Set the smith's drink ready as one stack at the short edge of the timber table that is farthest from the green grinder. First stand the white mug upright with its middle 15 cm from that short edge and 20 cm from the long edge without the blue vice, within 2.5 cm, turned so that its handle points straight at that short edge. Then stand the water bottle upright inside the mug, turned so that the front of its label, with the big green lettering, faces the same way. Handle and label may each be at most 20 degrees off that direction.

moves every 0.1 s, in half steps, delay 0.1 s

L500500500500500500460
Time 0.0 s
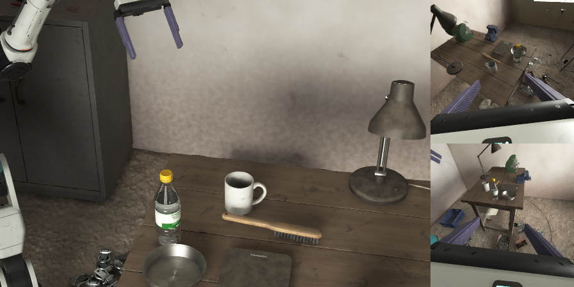C534 R338732576582557505495515401128e239755564 L463718690535568435412501453128e401658670

L505504496500500500460
L509512490500502500460
L521526478500504500460
L534540466500506500460
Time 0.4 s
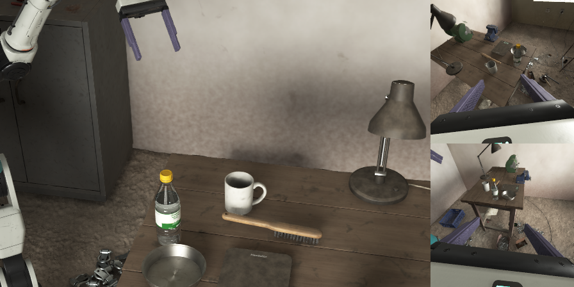C534 R338732576582557505495515401128e239755564 L465720688534568435411501454093e402658670

L544552456500508500464
L550560448500510500500
L553564445500510500500
L553564445500510500500
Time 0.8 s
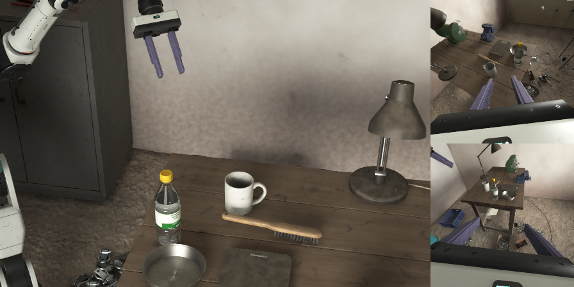C534 R338732576582557505495515401128e239755564 L475732678529568433408501461050e408663668

L553564445500510500500
L555564447500508500500
L555564447500508500500
L553564445500510500500
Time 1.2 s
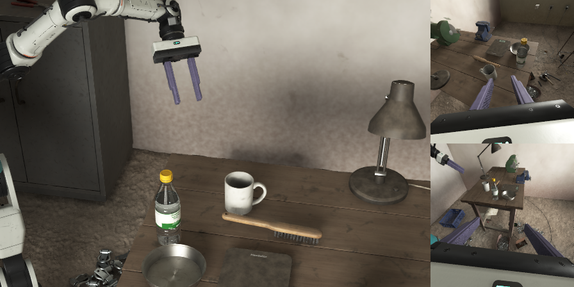C534 R338732576582557505495515401128e239755564 L487746666524568431405500468050e417672667

L555564444502510499500
L556564446502508499500
L555566444500508500500
L554570440500510500500
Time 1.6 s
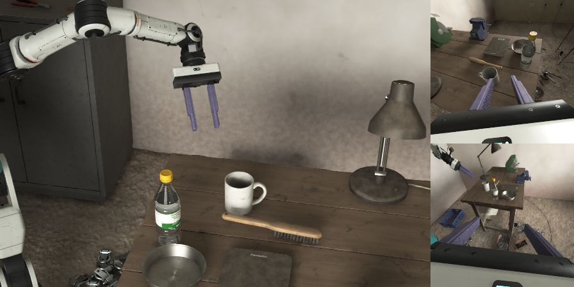C534 R338732576582557505495515401128e239755564 L500762652517569429403500476050e428686667

L551570442500508500500
L543562449502506499500
L529544463500504497500
L518526477
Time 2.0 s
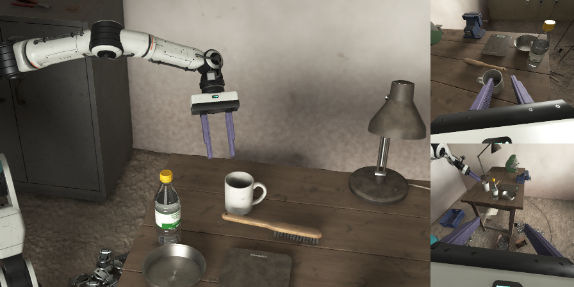C534 R338732576582557505495515401128e239755564 L509774642513569429402500482050e433698668

L508512491
L503504497500500500500
hold
hold
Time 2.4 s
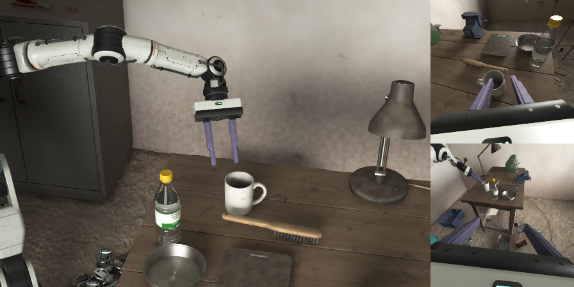C534 R338732576582557505495515401128e239755564 L510777640513569428402500482050e435702668

L499502498
L502512490
L505526481
L506544469
L506554461
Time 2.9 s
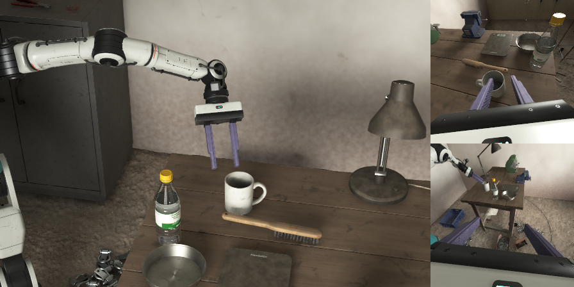C534 R338732576582557505495515401128e239755564 L511781637513569428402500482050e436706667

L506548464
L505534475
L503518487
L502508493
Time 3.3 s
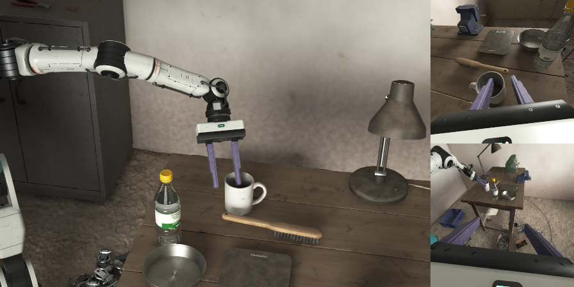C534 R338732576582557505495515401128e239755564 L512789631513569428402500482050e436712665

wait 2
L500500500
hold
L500500500500500500460
L500500500500500500460
L500500500500500500460
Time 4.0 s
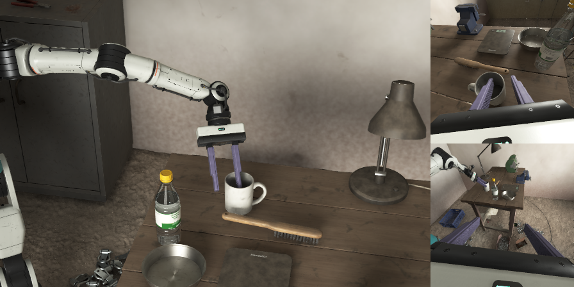C534 R338732576582557505495515401128e239755564 L512790630513569429402500482050e436713665

L500500500500500500460
L500500500500500500480
hold
hold
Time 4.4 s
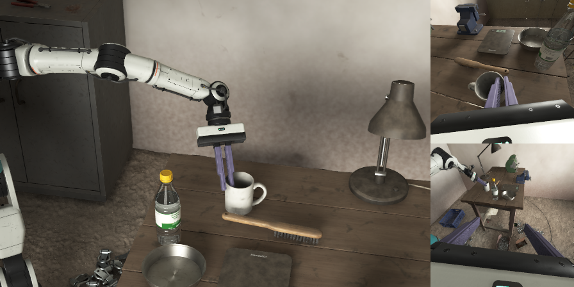C534 R338732576582557505495515401128e239755564 L512790630513569429402500482011e436713665

hold
L500498500
L500490500
L500478500
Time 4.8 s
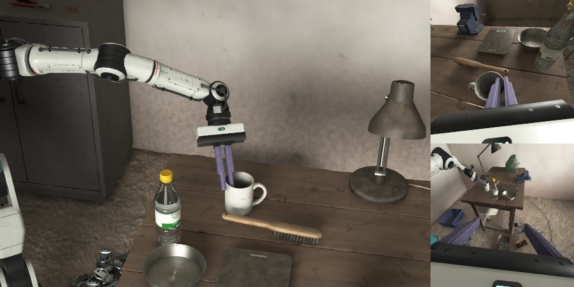C534 R338732576582557505495515401128e239755564 L512790630513569429402500482010e436713665

L499458498500496500500
L502444499499490498500
L502446496499486498500
L503458495500484500500
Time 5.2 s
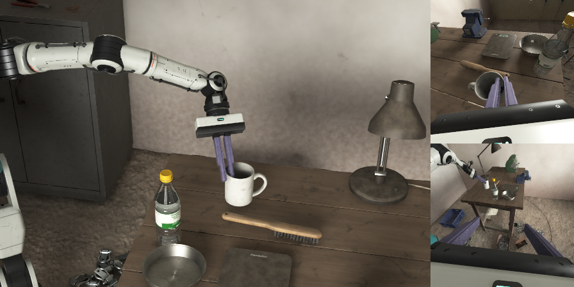C534 R338732576582557505495515401128e239755564 L513781630517568429403500477010e434706663

L505476496500486500500
L502490499500492500500
L500496500500496500500
hold
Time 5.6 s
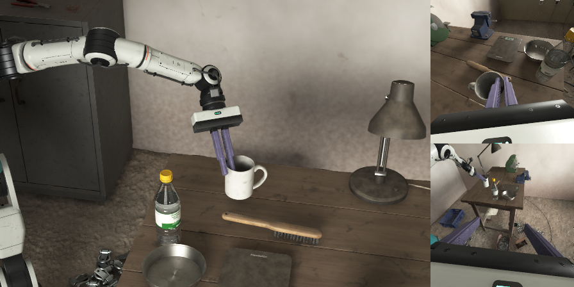C534 R338732576582557505495515401128e239755564 L513777629523569431405499468010e431699660

hold
L500500500
L500500500500500497500
L500500500500496497500
L499498498500490500500
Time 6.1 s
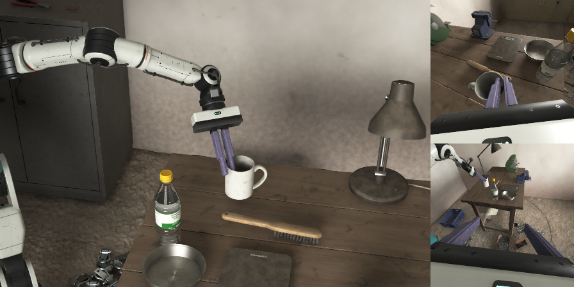C534 R338732576582557505495515401128e239755564 L513777629523569431405500468010e431699659

L499498498500482500500
L497496497500474500500
L496498498500468500500
L494498499500466500500
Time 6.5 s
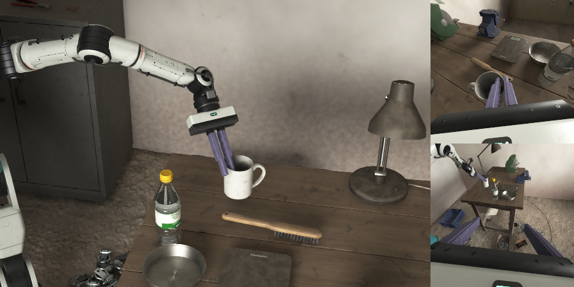C534 R338732576582557505495515401128e239755564 L513777629532568435410500456010e427695655

L494500502500464500500
L493498504500464500500
L487498506500464500500
L484500508502464499500
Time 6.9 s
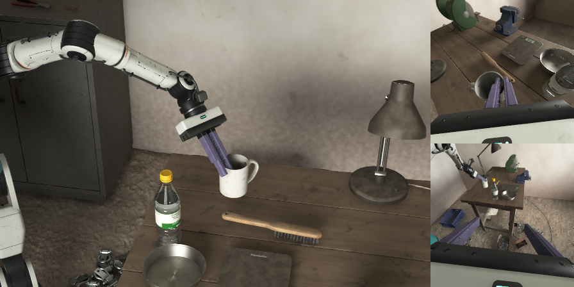C534 R338732576582557505495515401128e239755564 L512777629549568446425500433010e419689647

L485500510502464499500e458480468
L483498511500464500500
L483498514500464500500
L485500513500464500500
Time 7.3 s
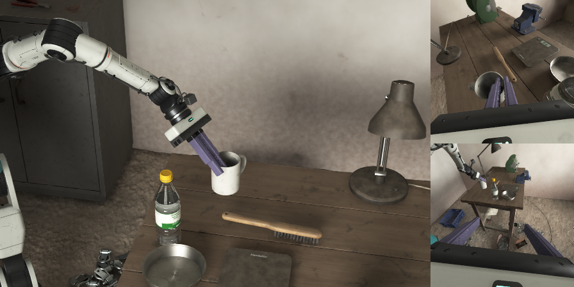C534 R338732576582557505495515401128e239755564 L508777631562568461447500415010e410684639

L486500512500464500500
L487500513500464500500
L487500513500462500500e469494484
L492500512500462500500
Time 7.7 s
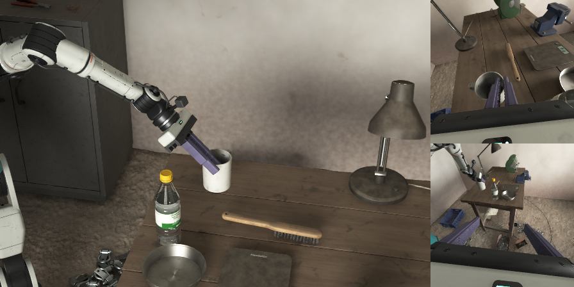C534 R338732576582557505495515401128e239755564 L505777634570568480472500404010e401684632

L495508509500464500500
L498516510500466500500
L499530508502468499500
L501538507502472499500
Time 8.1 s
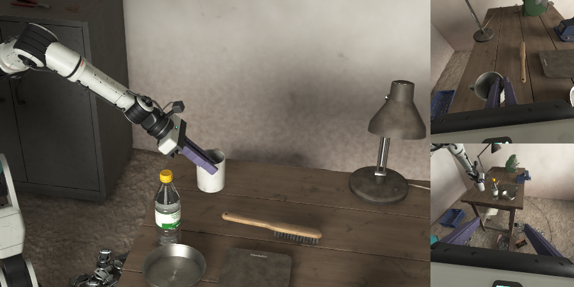C534 R338732575582557505495515401128e239755564 L504779636573569500500500400010e397684630

L499538506500482500500
L500534503500490500500
L500528503
L500520500
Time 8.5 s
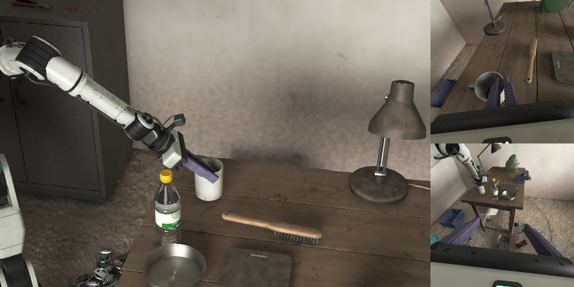C534 R338732576582557505495515401128e239755564 L504787638572568511515500401010e398692626

L500512500500500500500
L499506498
hold
hold
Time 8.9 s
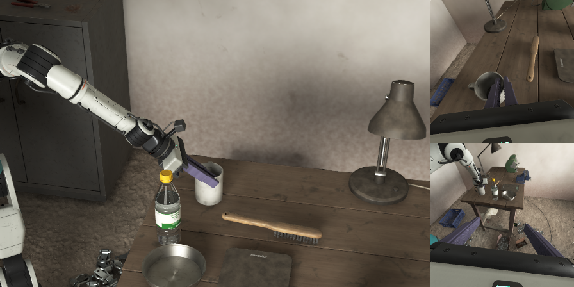C534 R338732576582557505495515401128e239755564 L504790638572568512516500401010e399695625

hold
L500504500500500500540
L500504500500500500540
L501504502498500501540
L501504502498500501540
L501502502499500498540
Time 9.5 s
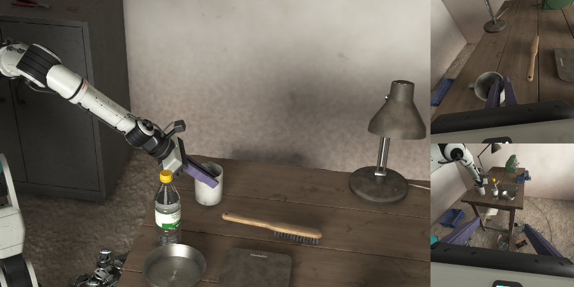C534 R338732576582557505495515401128e239755564 L504791637572569512516500401021e399695625

L500498500499500498534
hold
hold
hold
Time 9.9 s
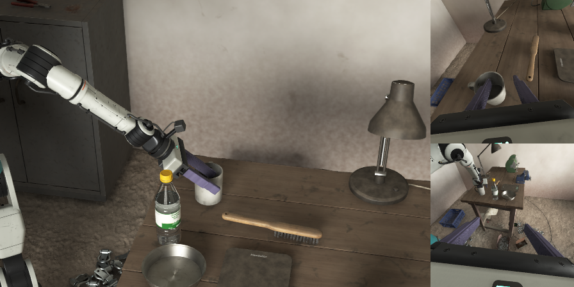C534 R338732576582557505495515401128e239755564 L504791638572568511516500401074e399695625

hold
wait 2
L497492500
L493480498
L489462496
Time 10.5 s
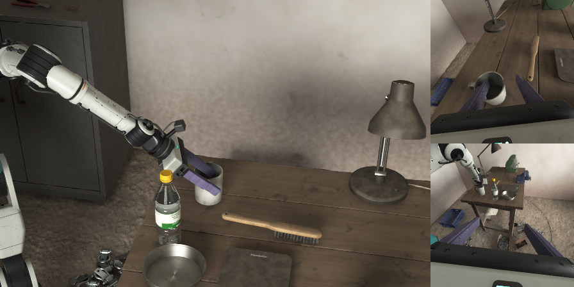C534 R338732576582557505495515401128e239755564 L504790638572568511516500401076e399695625

L485450497
L484452500501506502500
L488464502501514502500
L494480505500524500500
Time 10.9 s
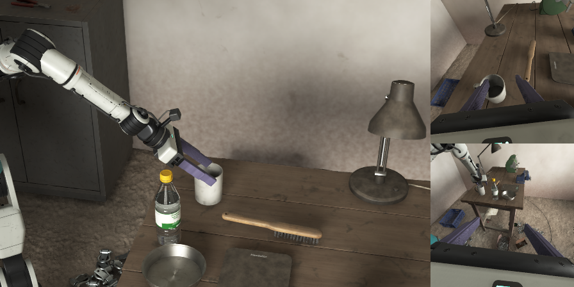C534 R338732576582557505495515401128e239755564 L501781637572569510514500401076e395685628

L496492508500532500500e491508489
L496498511501536502500
L496500517500538500500
L494500521500538500500e522514505
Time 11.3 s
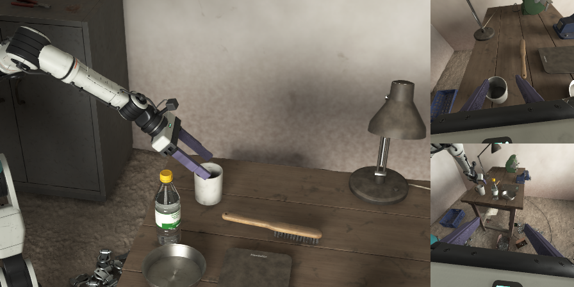C534 R338732576582557505495515401128e239755564 L499778639572569494492500400076e394685627

L494500524500538500500
L492500528500540503500
L489500530500540503500
L489500527500538500500e553496542
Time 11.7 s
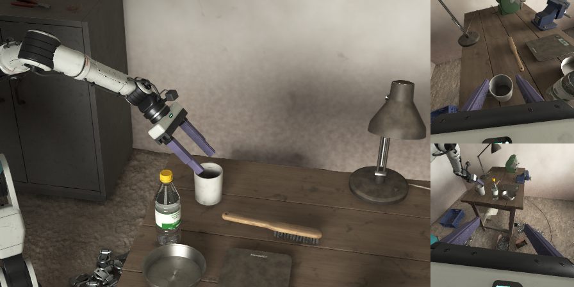C534 R338732576582557505495515401128e239755564 L498778644567570474463501407076e401687630

L491500523500538500500
L491498520501540502500
L491500518501538502500
L493500514500534500500
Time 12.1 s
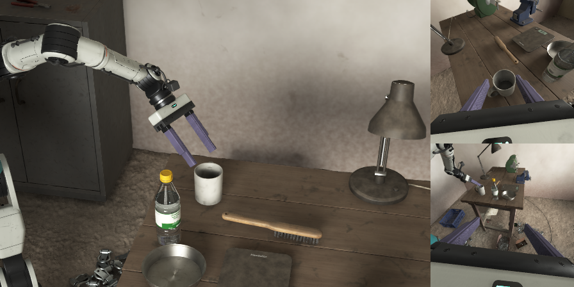C534 R338732576582557505495515401128e239755564 L495778650556570456437501422076e412687639

L495500509500530500500
L495500507500522500500
L495500504500512500500
hold
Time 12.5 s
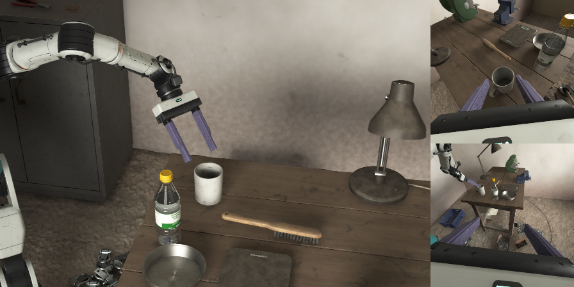C534 R338732576582557505495515401128e239755564 L494778652544570444421501439076e419689647

L500500500500502500500
hold
hold
L500500500500500500530
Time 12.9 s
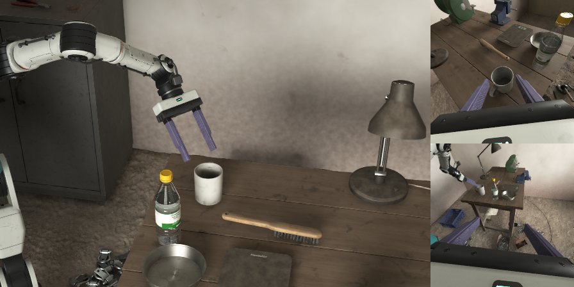C534 R338732576582557505495515401128e239755564 L494778652543570443420501440076e419689647

hold
hold
hold
hold
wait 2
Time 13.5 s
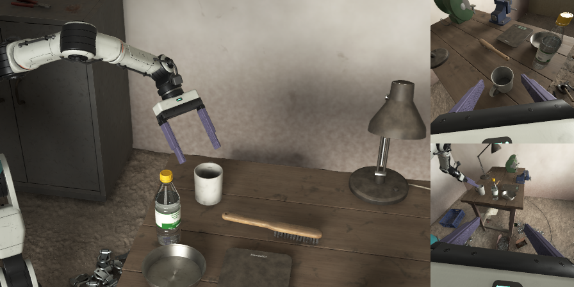C534 R338732576582557505495515401128e239755564 L494778652543570443420501440106e419689647

hold
L505506496
L509518490
L515534480
L520550471498500501500e516528500
L523552471e517530502
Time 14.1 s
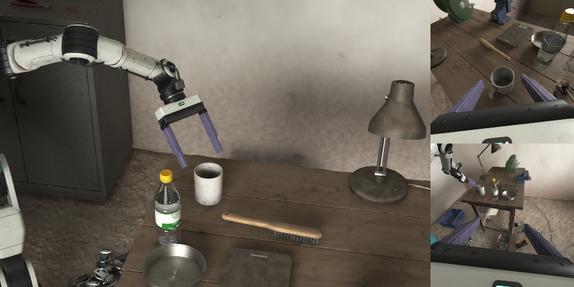C534 R338732576582557505495515401128e239755564 L495782650543570443420501440106e421692647

L519542476e513528500
L513526484
L505512493
L502504499
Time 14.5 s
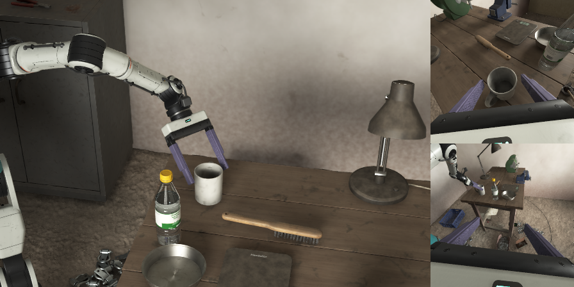C534 R338732576582557505495515401128e239755564 L500791645542570443420500440106e424698647

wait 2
L500500500
hold
L500500500500500500460
L500500500500500500460
L500500500500500500460
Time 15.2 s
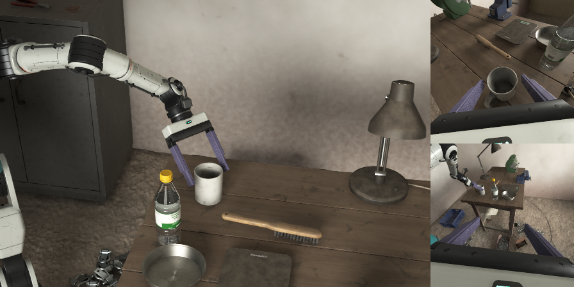C534 R338732576582557505495515401128e239755564 L500791644543570443420500440105e424698647

L500500500500500500460
L500500500500500500460
L500500500500500500490
L500496500500500500490
L500492500500500500490
L499482498500496500500
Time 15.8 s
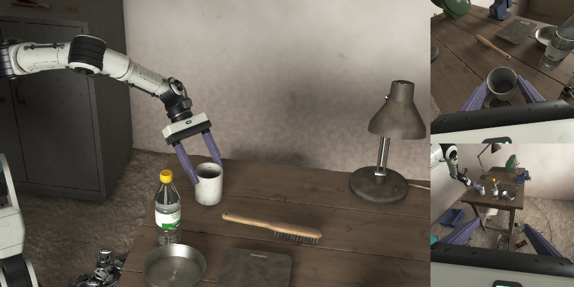C534 R338732576582557505495515401128e239755564 L500791644543570443420500440079e424698647

L499476498500492500500
L500476500500488500500
L501484502500484500500
L501492502500486500500
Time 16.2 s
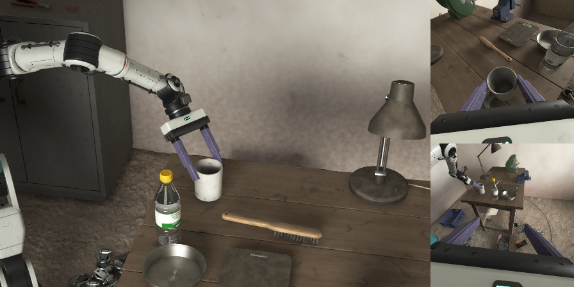C534 R338732576582557505495515401128e239755564 L500787644545570445423500436079e421695645

L500496500500490500500
L500498500500494500500
hold
hold
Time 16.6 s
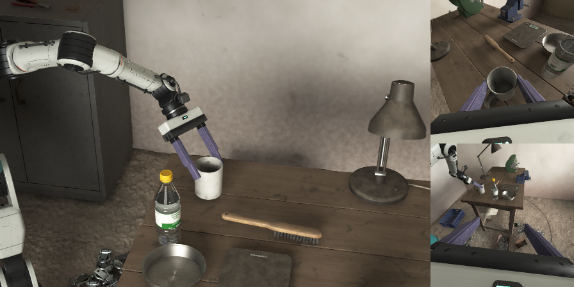C534 R338732576582557505495515401128e239755564 L500786644550571450429500429079e418693642

hold
hold
L500498500499496498500
L500498500499490498500
L500498500500482500500
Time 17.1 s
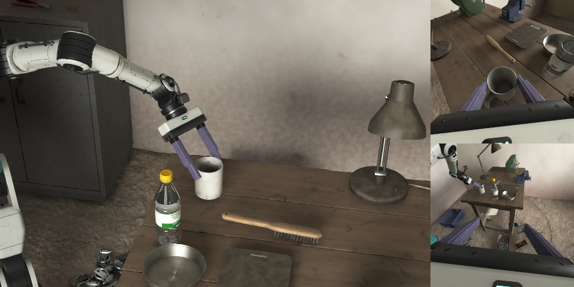C534 R338732576582557505495515401128e239755564 L500786645551570450431500428079e418693642

L500498500500474500500
L500498500500468500500e468488474
L498500501500464500500
L500500503500462500500
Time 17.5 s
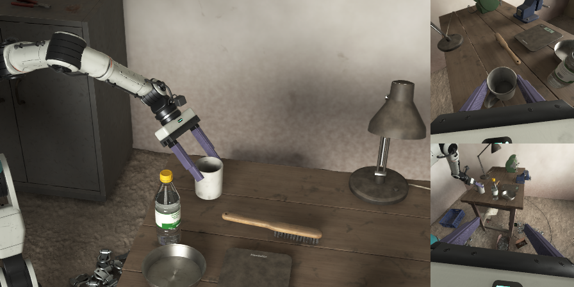C534 R338732576582557505495515401128e239755564 L500786645562570464450500413079e411691636

L500500503500464500500
L500498500498464501500e466492478
L500498500498464501500
L500498503500464500500e463508471
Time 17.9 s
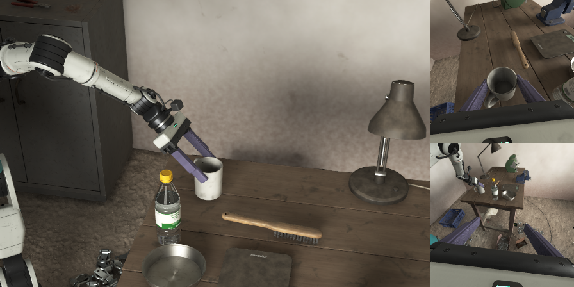C534 R338732576582557505495515401128e239755564 L500787645568570480473499404079e405691631

L498498501500464500500e458518465
L500498500499462498500e465514474
L501498502500462500500e480502488
L500500503500464500500
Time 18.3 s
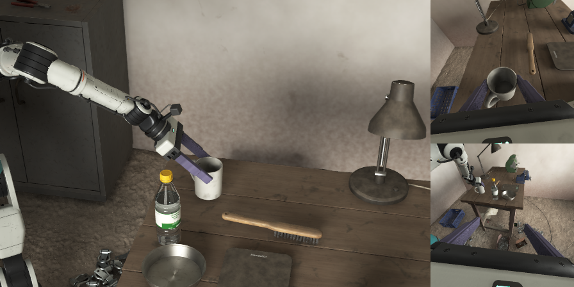C534 R338732576582557505495515401128e239755564 L500787645571571503505499400079e396693625

L501498502499464498500
L498498501499464498500
L498498501500464500500e530476533
L500502503498464501500
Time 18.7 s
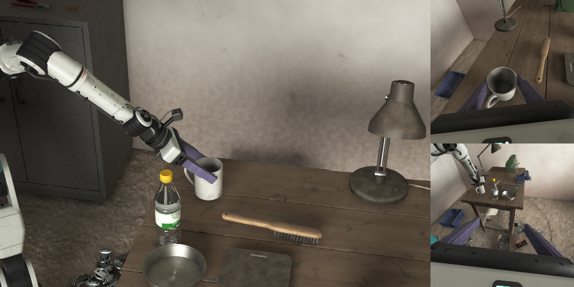C534 R338732576582557505495515401128e239755564 L500786645569570520529499404079e399688628

L500508503498468501500
L498514501500474500500
L497516503500480500500
L498516501499490498500e504522489
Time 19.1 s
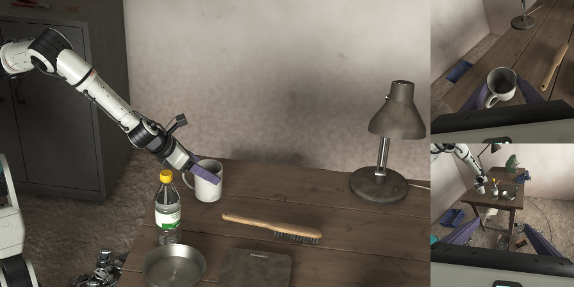C534 R338732576582557505495515401128e239755564 L500789646562571534550499413079e405688632

L500512500e498516488
L500506500502500499500e499510493
L500504500e502504499
Le502504499
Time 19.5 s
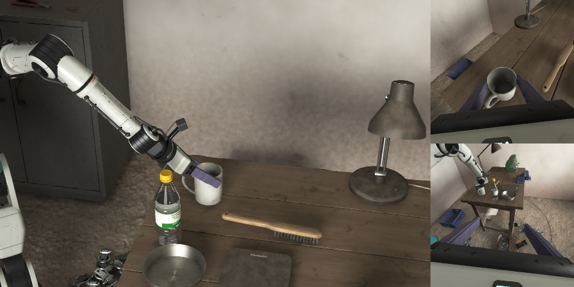C534 R338732576582557505495515401128e239755564 L500791646561570536552498415079e405692631

hold
hold
L500502500498498501528
hold
L500502500500500500500
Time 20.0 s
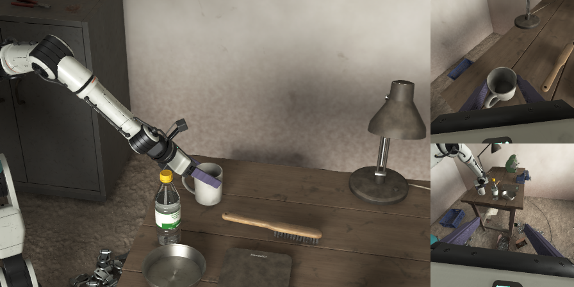C534 R338732576582557505495515401128e239755564 L500791646561570537553499415079e406692631

hold
hold
L500498500
hold
hold
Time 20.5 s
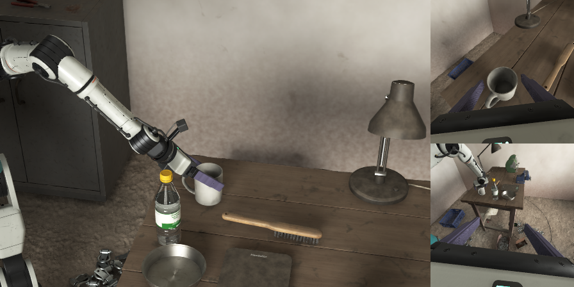C534 R338732576582557505495515401128e239755564 L500792646561570537553499415107e406692631

hold
L497494500
L495484497
L492468494
L489454493
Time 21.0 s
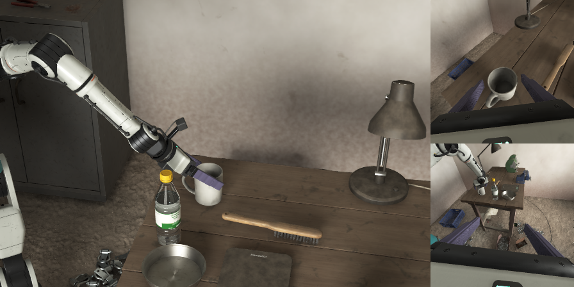C534 R338732576582557505495515401128e239755564 L499790646561570537553499415107e405690631

L485442489
L482432484
L480420475502498499500e464456509
L476410468503496497500e453460503
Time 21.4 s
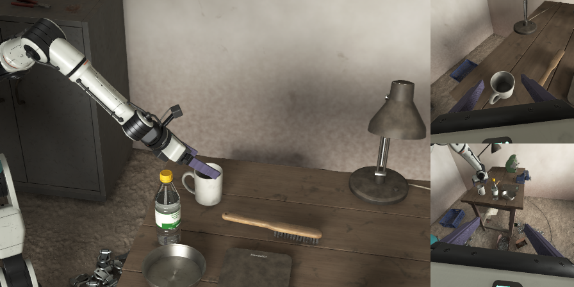C534 R338732576582557505495515401128e239755564 L496778643561570536553498415107e401681634

L472406461503496497500e450466500
L471408456502496496500e452472498
L471416456503496495500e455482496
L471426456505496496500e460490492
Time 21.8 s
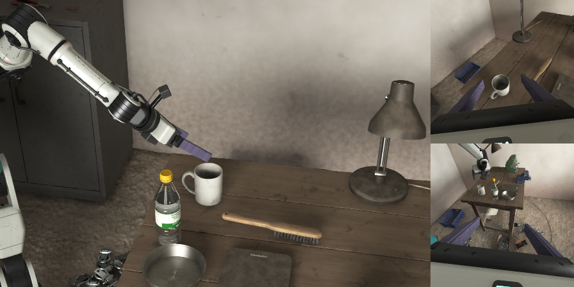C534 R338732576582557505495515401128e239755564 L491758635562568539555498416107e390673635

L471438456505496496500e466498487
L471448456502496496500e469504484
L470464455502496496500
L470474455505496496500
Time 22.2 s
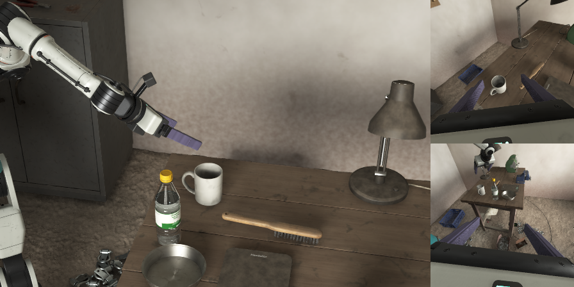C534 R338732576582557505495515401128e239755564 L484743625563565543557499418107e382672632

L470486455505496496500
L470496457505496496500
L471506456502496496500
L471518456502496496500
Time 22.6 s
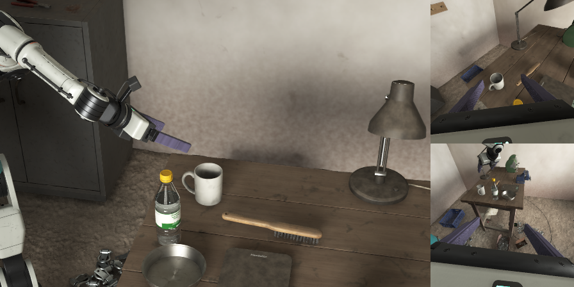C534 R338732576582557505495515401128e239755564 L477740614564561547560500420107e377678626

L471532456505496496500
L471542456505496496500
L470554455502496496500
L470564457502496496500
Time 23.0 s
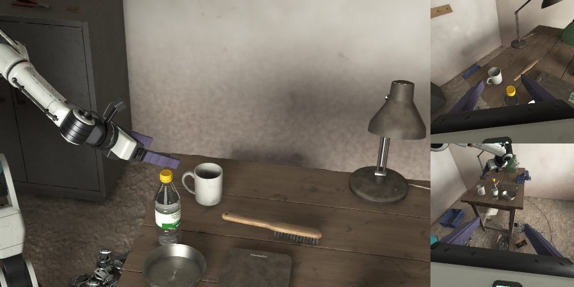C534 R338732576582557505495515401128e239755564 L471746606564559550562500422107e376685621

L470576457503496497500
L471584456503496497500
L475584461503498497500
L480574470503498497500
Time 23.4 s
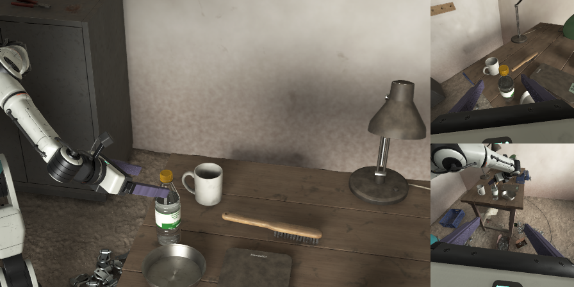C534 R338732576582557505495515401128e239755564 L464764595563555554565500424107e378704614

L486552480
L493534488
L496516493499500498500
hold
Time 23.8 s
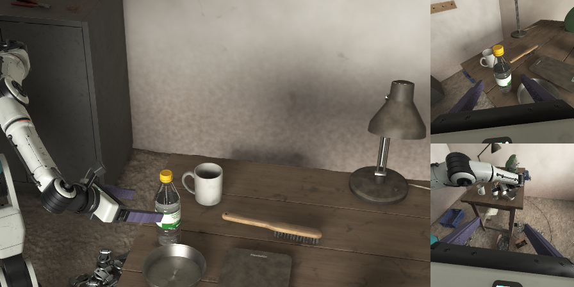C534 R338732576582557505495515401128e239755564 L461774591564554555565500424107e379712613

hold
hold
L513508513
L529518525
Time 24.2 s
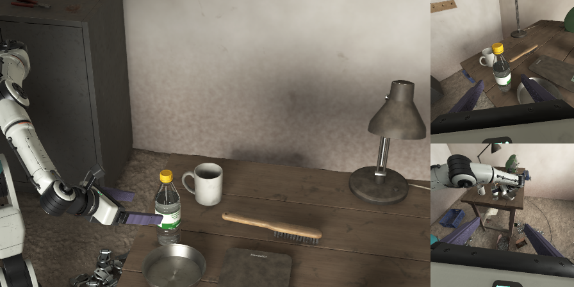C534 R338732575582557505495515401128e239755564 L462775592564554555565500424107e380712613

L548528538
L557534546
L549530543501500502500
L536520530
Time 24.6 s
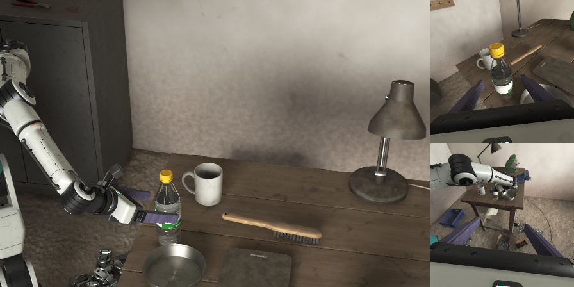C534 R338732576582557505495515401128e239755564 L472781600564554555566500425107e383713613

L518512516
L509506508
hold
hold
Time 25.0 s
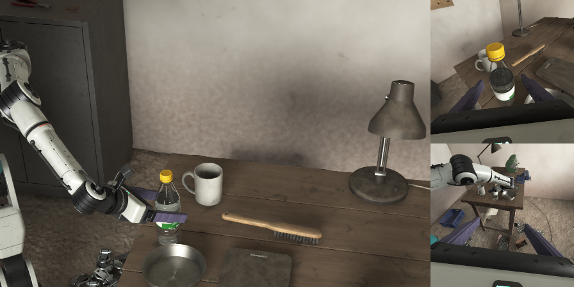C534 R338732576582557505495515401128e239755564 L475783603563554555566501424107e386713614

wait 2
L499500498498500501460
L500500500498500501460
L500500500500500500460
hold
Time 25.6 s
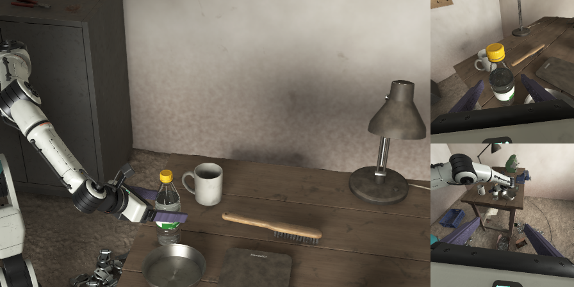C534 R338732576582557505495515401128e239755564 L475783603563555555565500424096e386713614

L500500500500500500471
hold
hold
hold
hold
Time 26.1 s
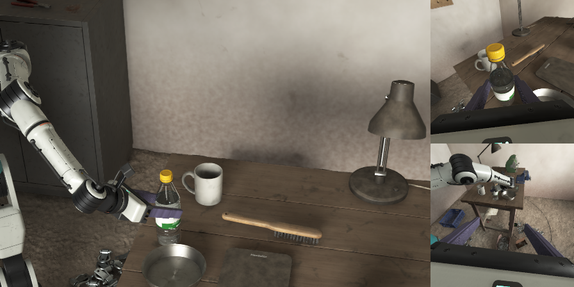C534 R338732576582557505495515401128e239755564 L475783603563554555565500424067e386713614

hold
L500500500
L500494500
L500484500500500500497
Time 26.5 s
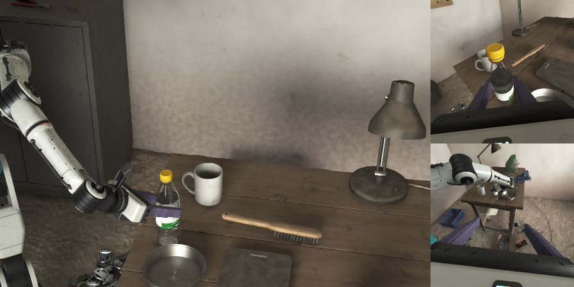C534 R338732576582557505495515401128e239755564 L475783603563554555565500424059e386713614

L500464500
L500448500
L499432498502502499500
L499426498502504499500
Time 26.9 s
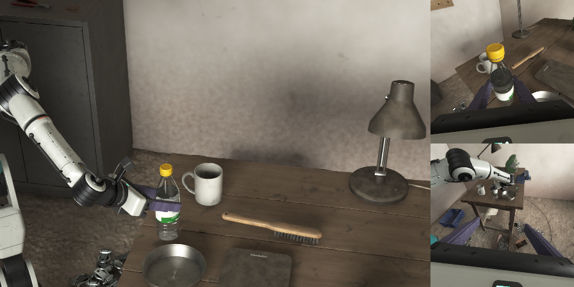C534 R338732575582557505495515401128e239755564 L475776603563555555565501424058e384706615

L500432500499506498500
L500446500499506498500e480464504
L500464500502504499500e483482501
L500478500
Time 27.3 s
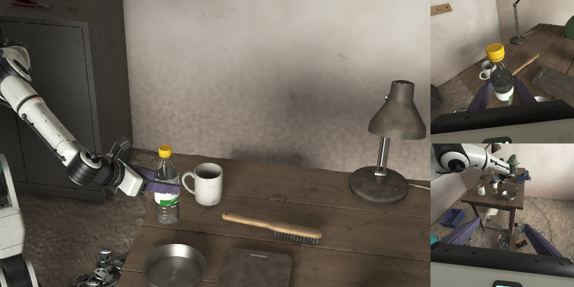C534 R338732576582557505495515401128e239755564 L476764603566555552562500422058e381699616

L500488500
hold
hold
hold
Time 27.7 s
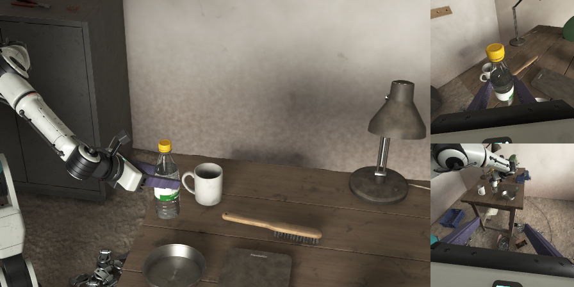C534 R338732576582557505495515401128e239755564 L476761603566554552562500421058e380698616

L503492503500502500500
L508482506500506500500
L520468512500514500500
L534462522502522499500
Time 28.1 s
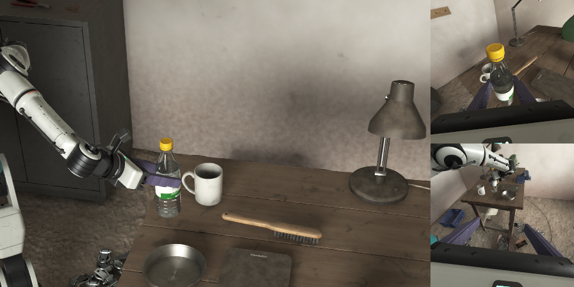C534 R338732575582557505495515401128e239755564 L477759604567554551560500420058e380696617

L548466533502530499500
L558478545500534500500
L563486560500536500500
L562494571502538499500e513452534
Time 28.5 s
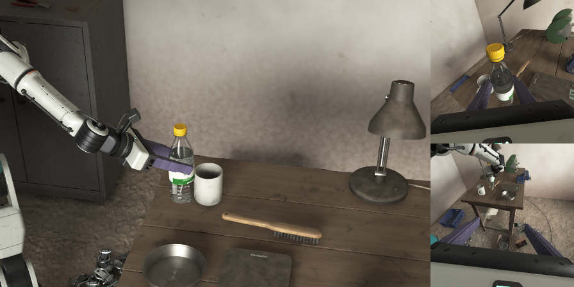C534 R338732575582557505495515401128e239755564 L488753612577554533539500408058e377682623

L552498579502538499500e513464528
L543500584500536500500e506486513
L531498584501536502500e499510493
L518498581501536502500e505528481
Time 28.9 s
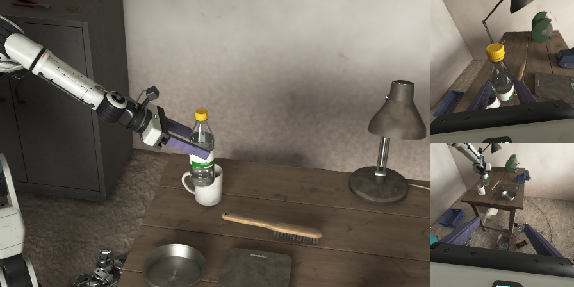C534 R338732576582557505495515401128e239755564 L499753627584554512514500401058e379677627

L509498568500536500500e519534482
L505496550500536497500e533526493
L501496533503534497500
L500496518502534499500
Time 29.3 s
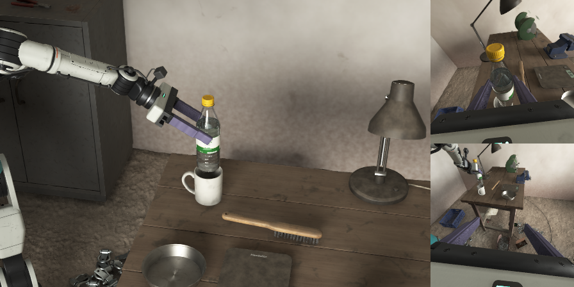C534 R338732576582557505495515401128e239755564 L501753642583554488486500401058e383683624

L498498507502536499500
L499498498502538499500e555490532
L499498496500536500500
L499496496500536500500
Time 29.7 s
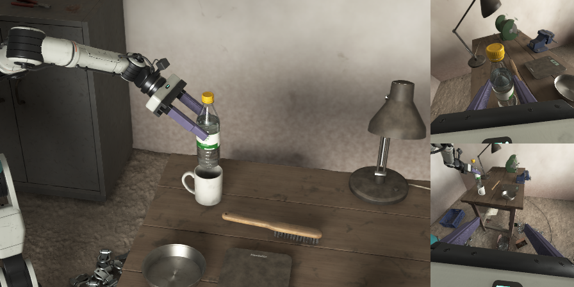C534 R338732576582557505495515401128e239755564 L501753645577554467459502409058e394683629

L497498497500536500500
L497496497499538498500
L497496497499538498500
L496498498502536499500e551502549
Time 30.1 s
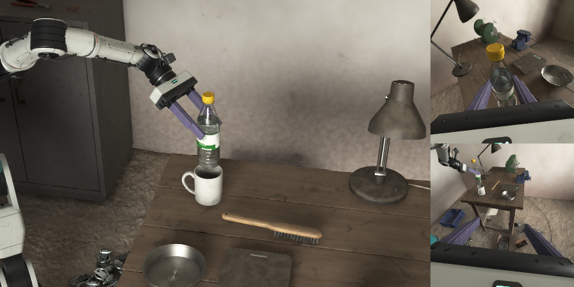C534 R338732575582557505495515401128e239755564 L501753644564554446435501424058e406682638

L496498498502536499500
L496496498499536498500e547504557
L499498498499536498500
L497496497499536498500
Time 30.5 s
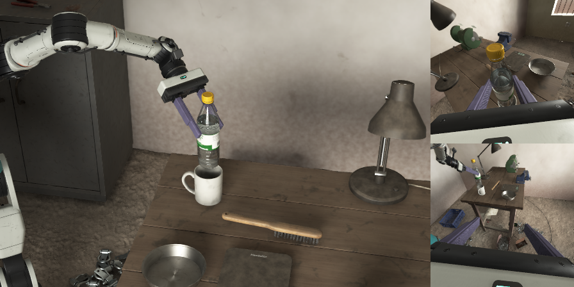C534 R338732575582557505495515401128e239755564 L500753643544554429415501448058e418683651

L496496498499538498500
L497498500499538498500
L497498500499536498500
L496498498499536498500
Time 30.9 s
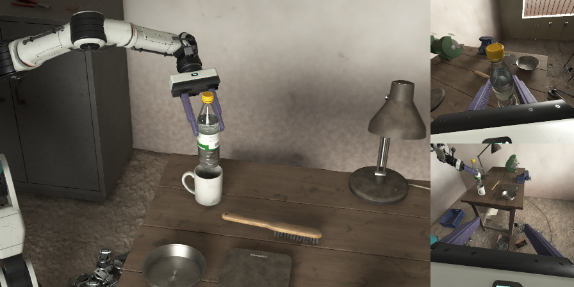C534 R338732576582557505495515401128e239755564 L500753643525554420404502471058e425687659

L496500498499536498500
L497506500499534498500
L498510501499528498500
L498512501499522498500
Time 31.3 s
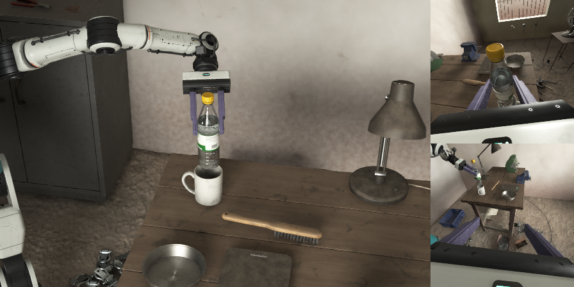C534 R338732576582557505495515401128e239755564 L499754643502554416400502499058e433696668

L497510500500514500500
L500506500
L502500499499500498500
hold
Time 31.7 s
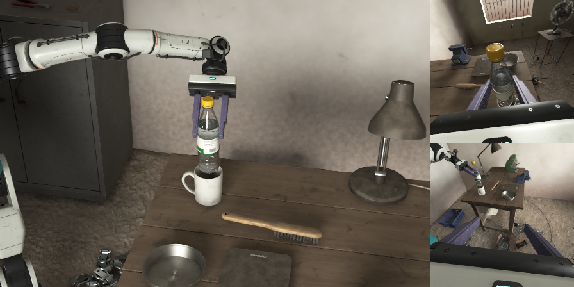C534 R338732576582557505495515401128e239755564 L499757643492554416401501510058e436702673

hold
L500496500500500500500
hold
L500502500
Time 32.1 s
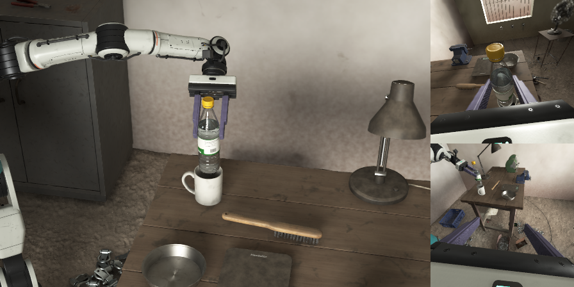C534 R338732576582557505495515401128e239755564 L499757643493554416401502510058e436701673

L500508500
L500512500
L500512500500500500500
L500514500
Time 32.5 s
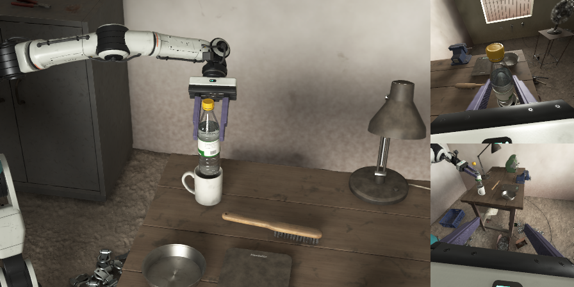C534 R338732576582557505495515401128e239755564 L499759643493554416401502510058e436703673

L500518500
L498524501
L498528501
L498536501
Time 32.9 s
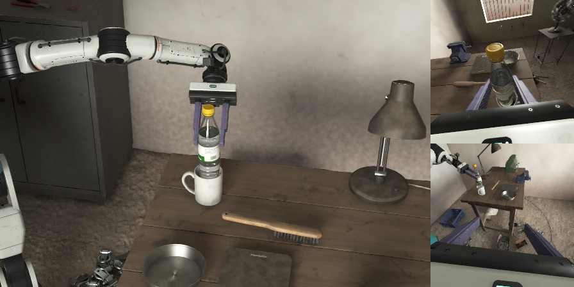C534 R338732576582557505495515401128e239755564 L499763643493554416401502510058e437705673

L500542500
L500544500
L498542501
L498538501
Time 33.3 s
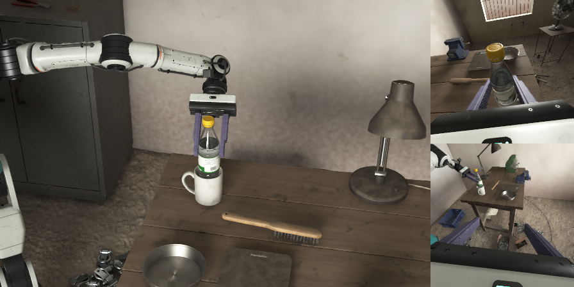C534 R338732576582557505495515401128e239755564 L499772642492554416401502510058e438710674

L500532500
L500522500
L500516503
L498508501
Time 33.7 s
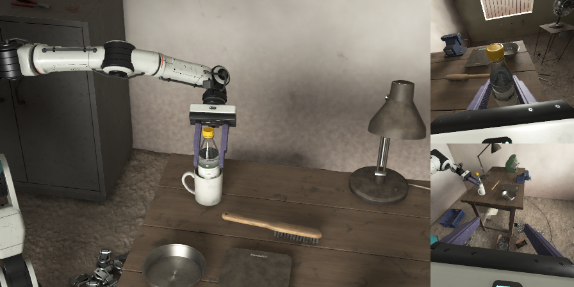C534 R338732576582557505495515401128e239755564 L499780642492554416401502510058e439715674

L498504501
hold
L500500500
hold
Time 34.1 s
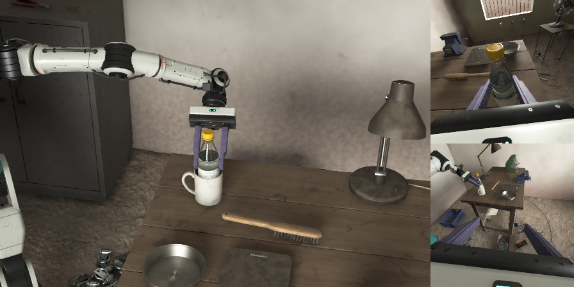C534 R338732576582557505495515401128e239755564 L499781643493554416401502510058e439716675

hold
L500502500500500500540
L500502500500500500540
L500502500500500500540
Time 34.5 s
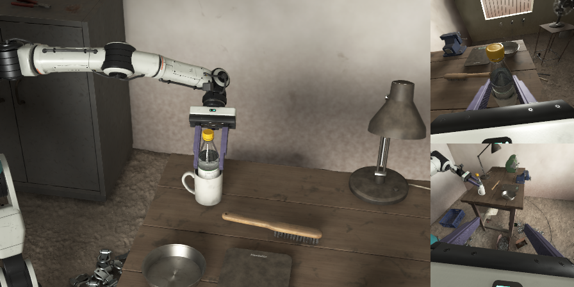C534 R338732576582557505495515401128e239755564 L499781642492554416401502510058e439716675

L500502500500500500540
L500500500500500500536
hold
hold
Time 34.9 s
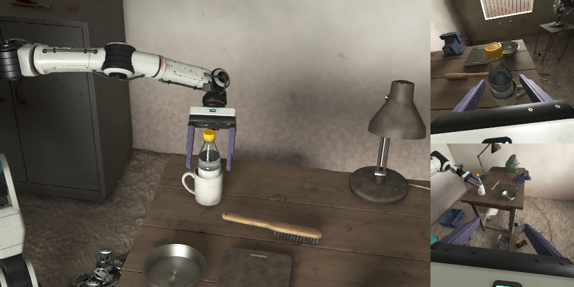C534 R338732576582557505495515401128e239755564 L499782643492554416401502510098e439716675

hold
hold
hold
L501496504
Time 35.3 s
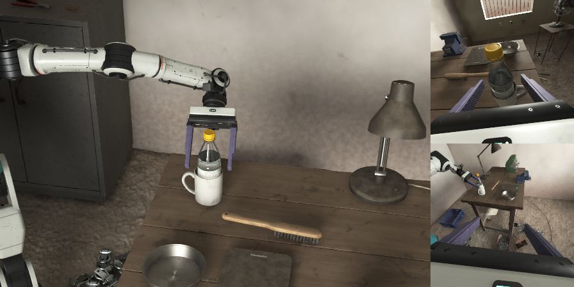C534 R338732576582557505495515401128e239755564 L499782643492554416401502510105e439716675

L503490516
L504478536
L506462557
L508450572
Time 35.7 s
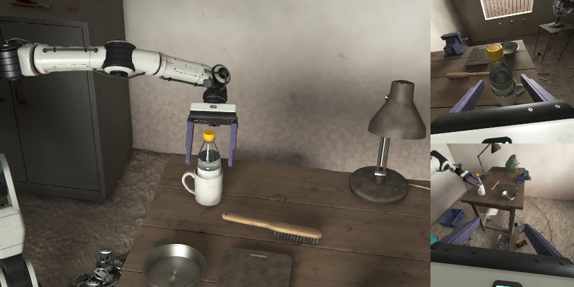C534 R338732575582557505495515401128e239755564 L499779646492554416401502510105e439715677

L508444582
L508446582
L509452573
L508462556
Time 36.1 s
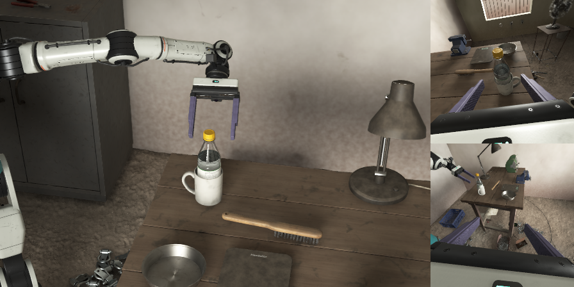C534 R338732576582557505495515401128e239755564 L501768663492554416401502510105e440713689

L504476536
L503488519
hold
hold
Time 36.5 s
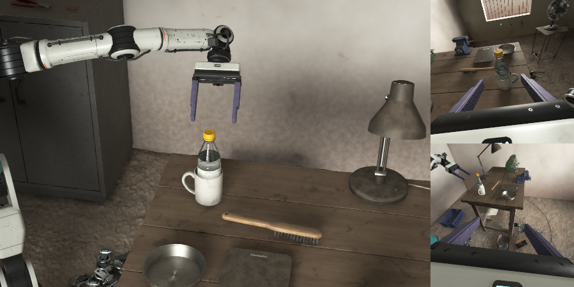C534 R338732576582557505495515401128e239755564 L502762672492554416401502510105e439715699

L500500500
hold
hold
hold
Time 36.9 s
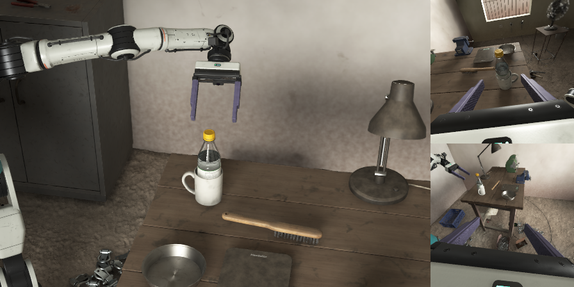C534 R338732576582557505495515401128e239755564 L502762672492554416401502510105e439715699

hold
hold
hold
hold
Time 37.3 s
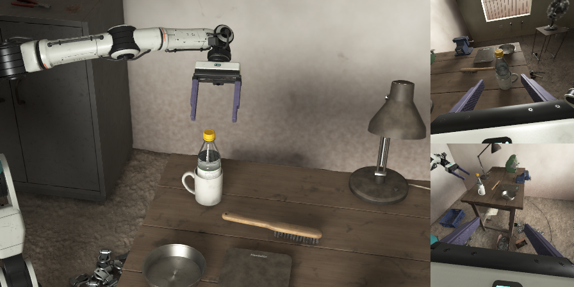C534 R338732576582557505495515401128e239755564 L502762672492554416401502510105e439715699

done
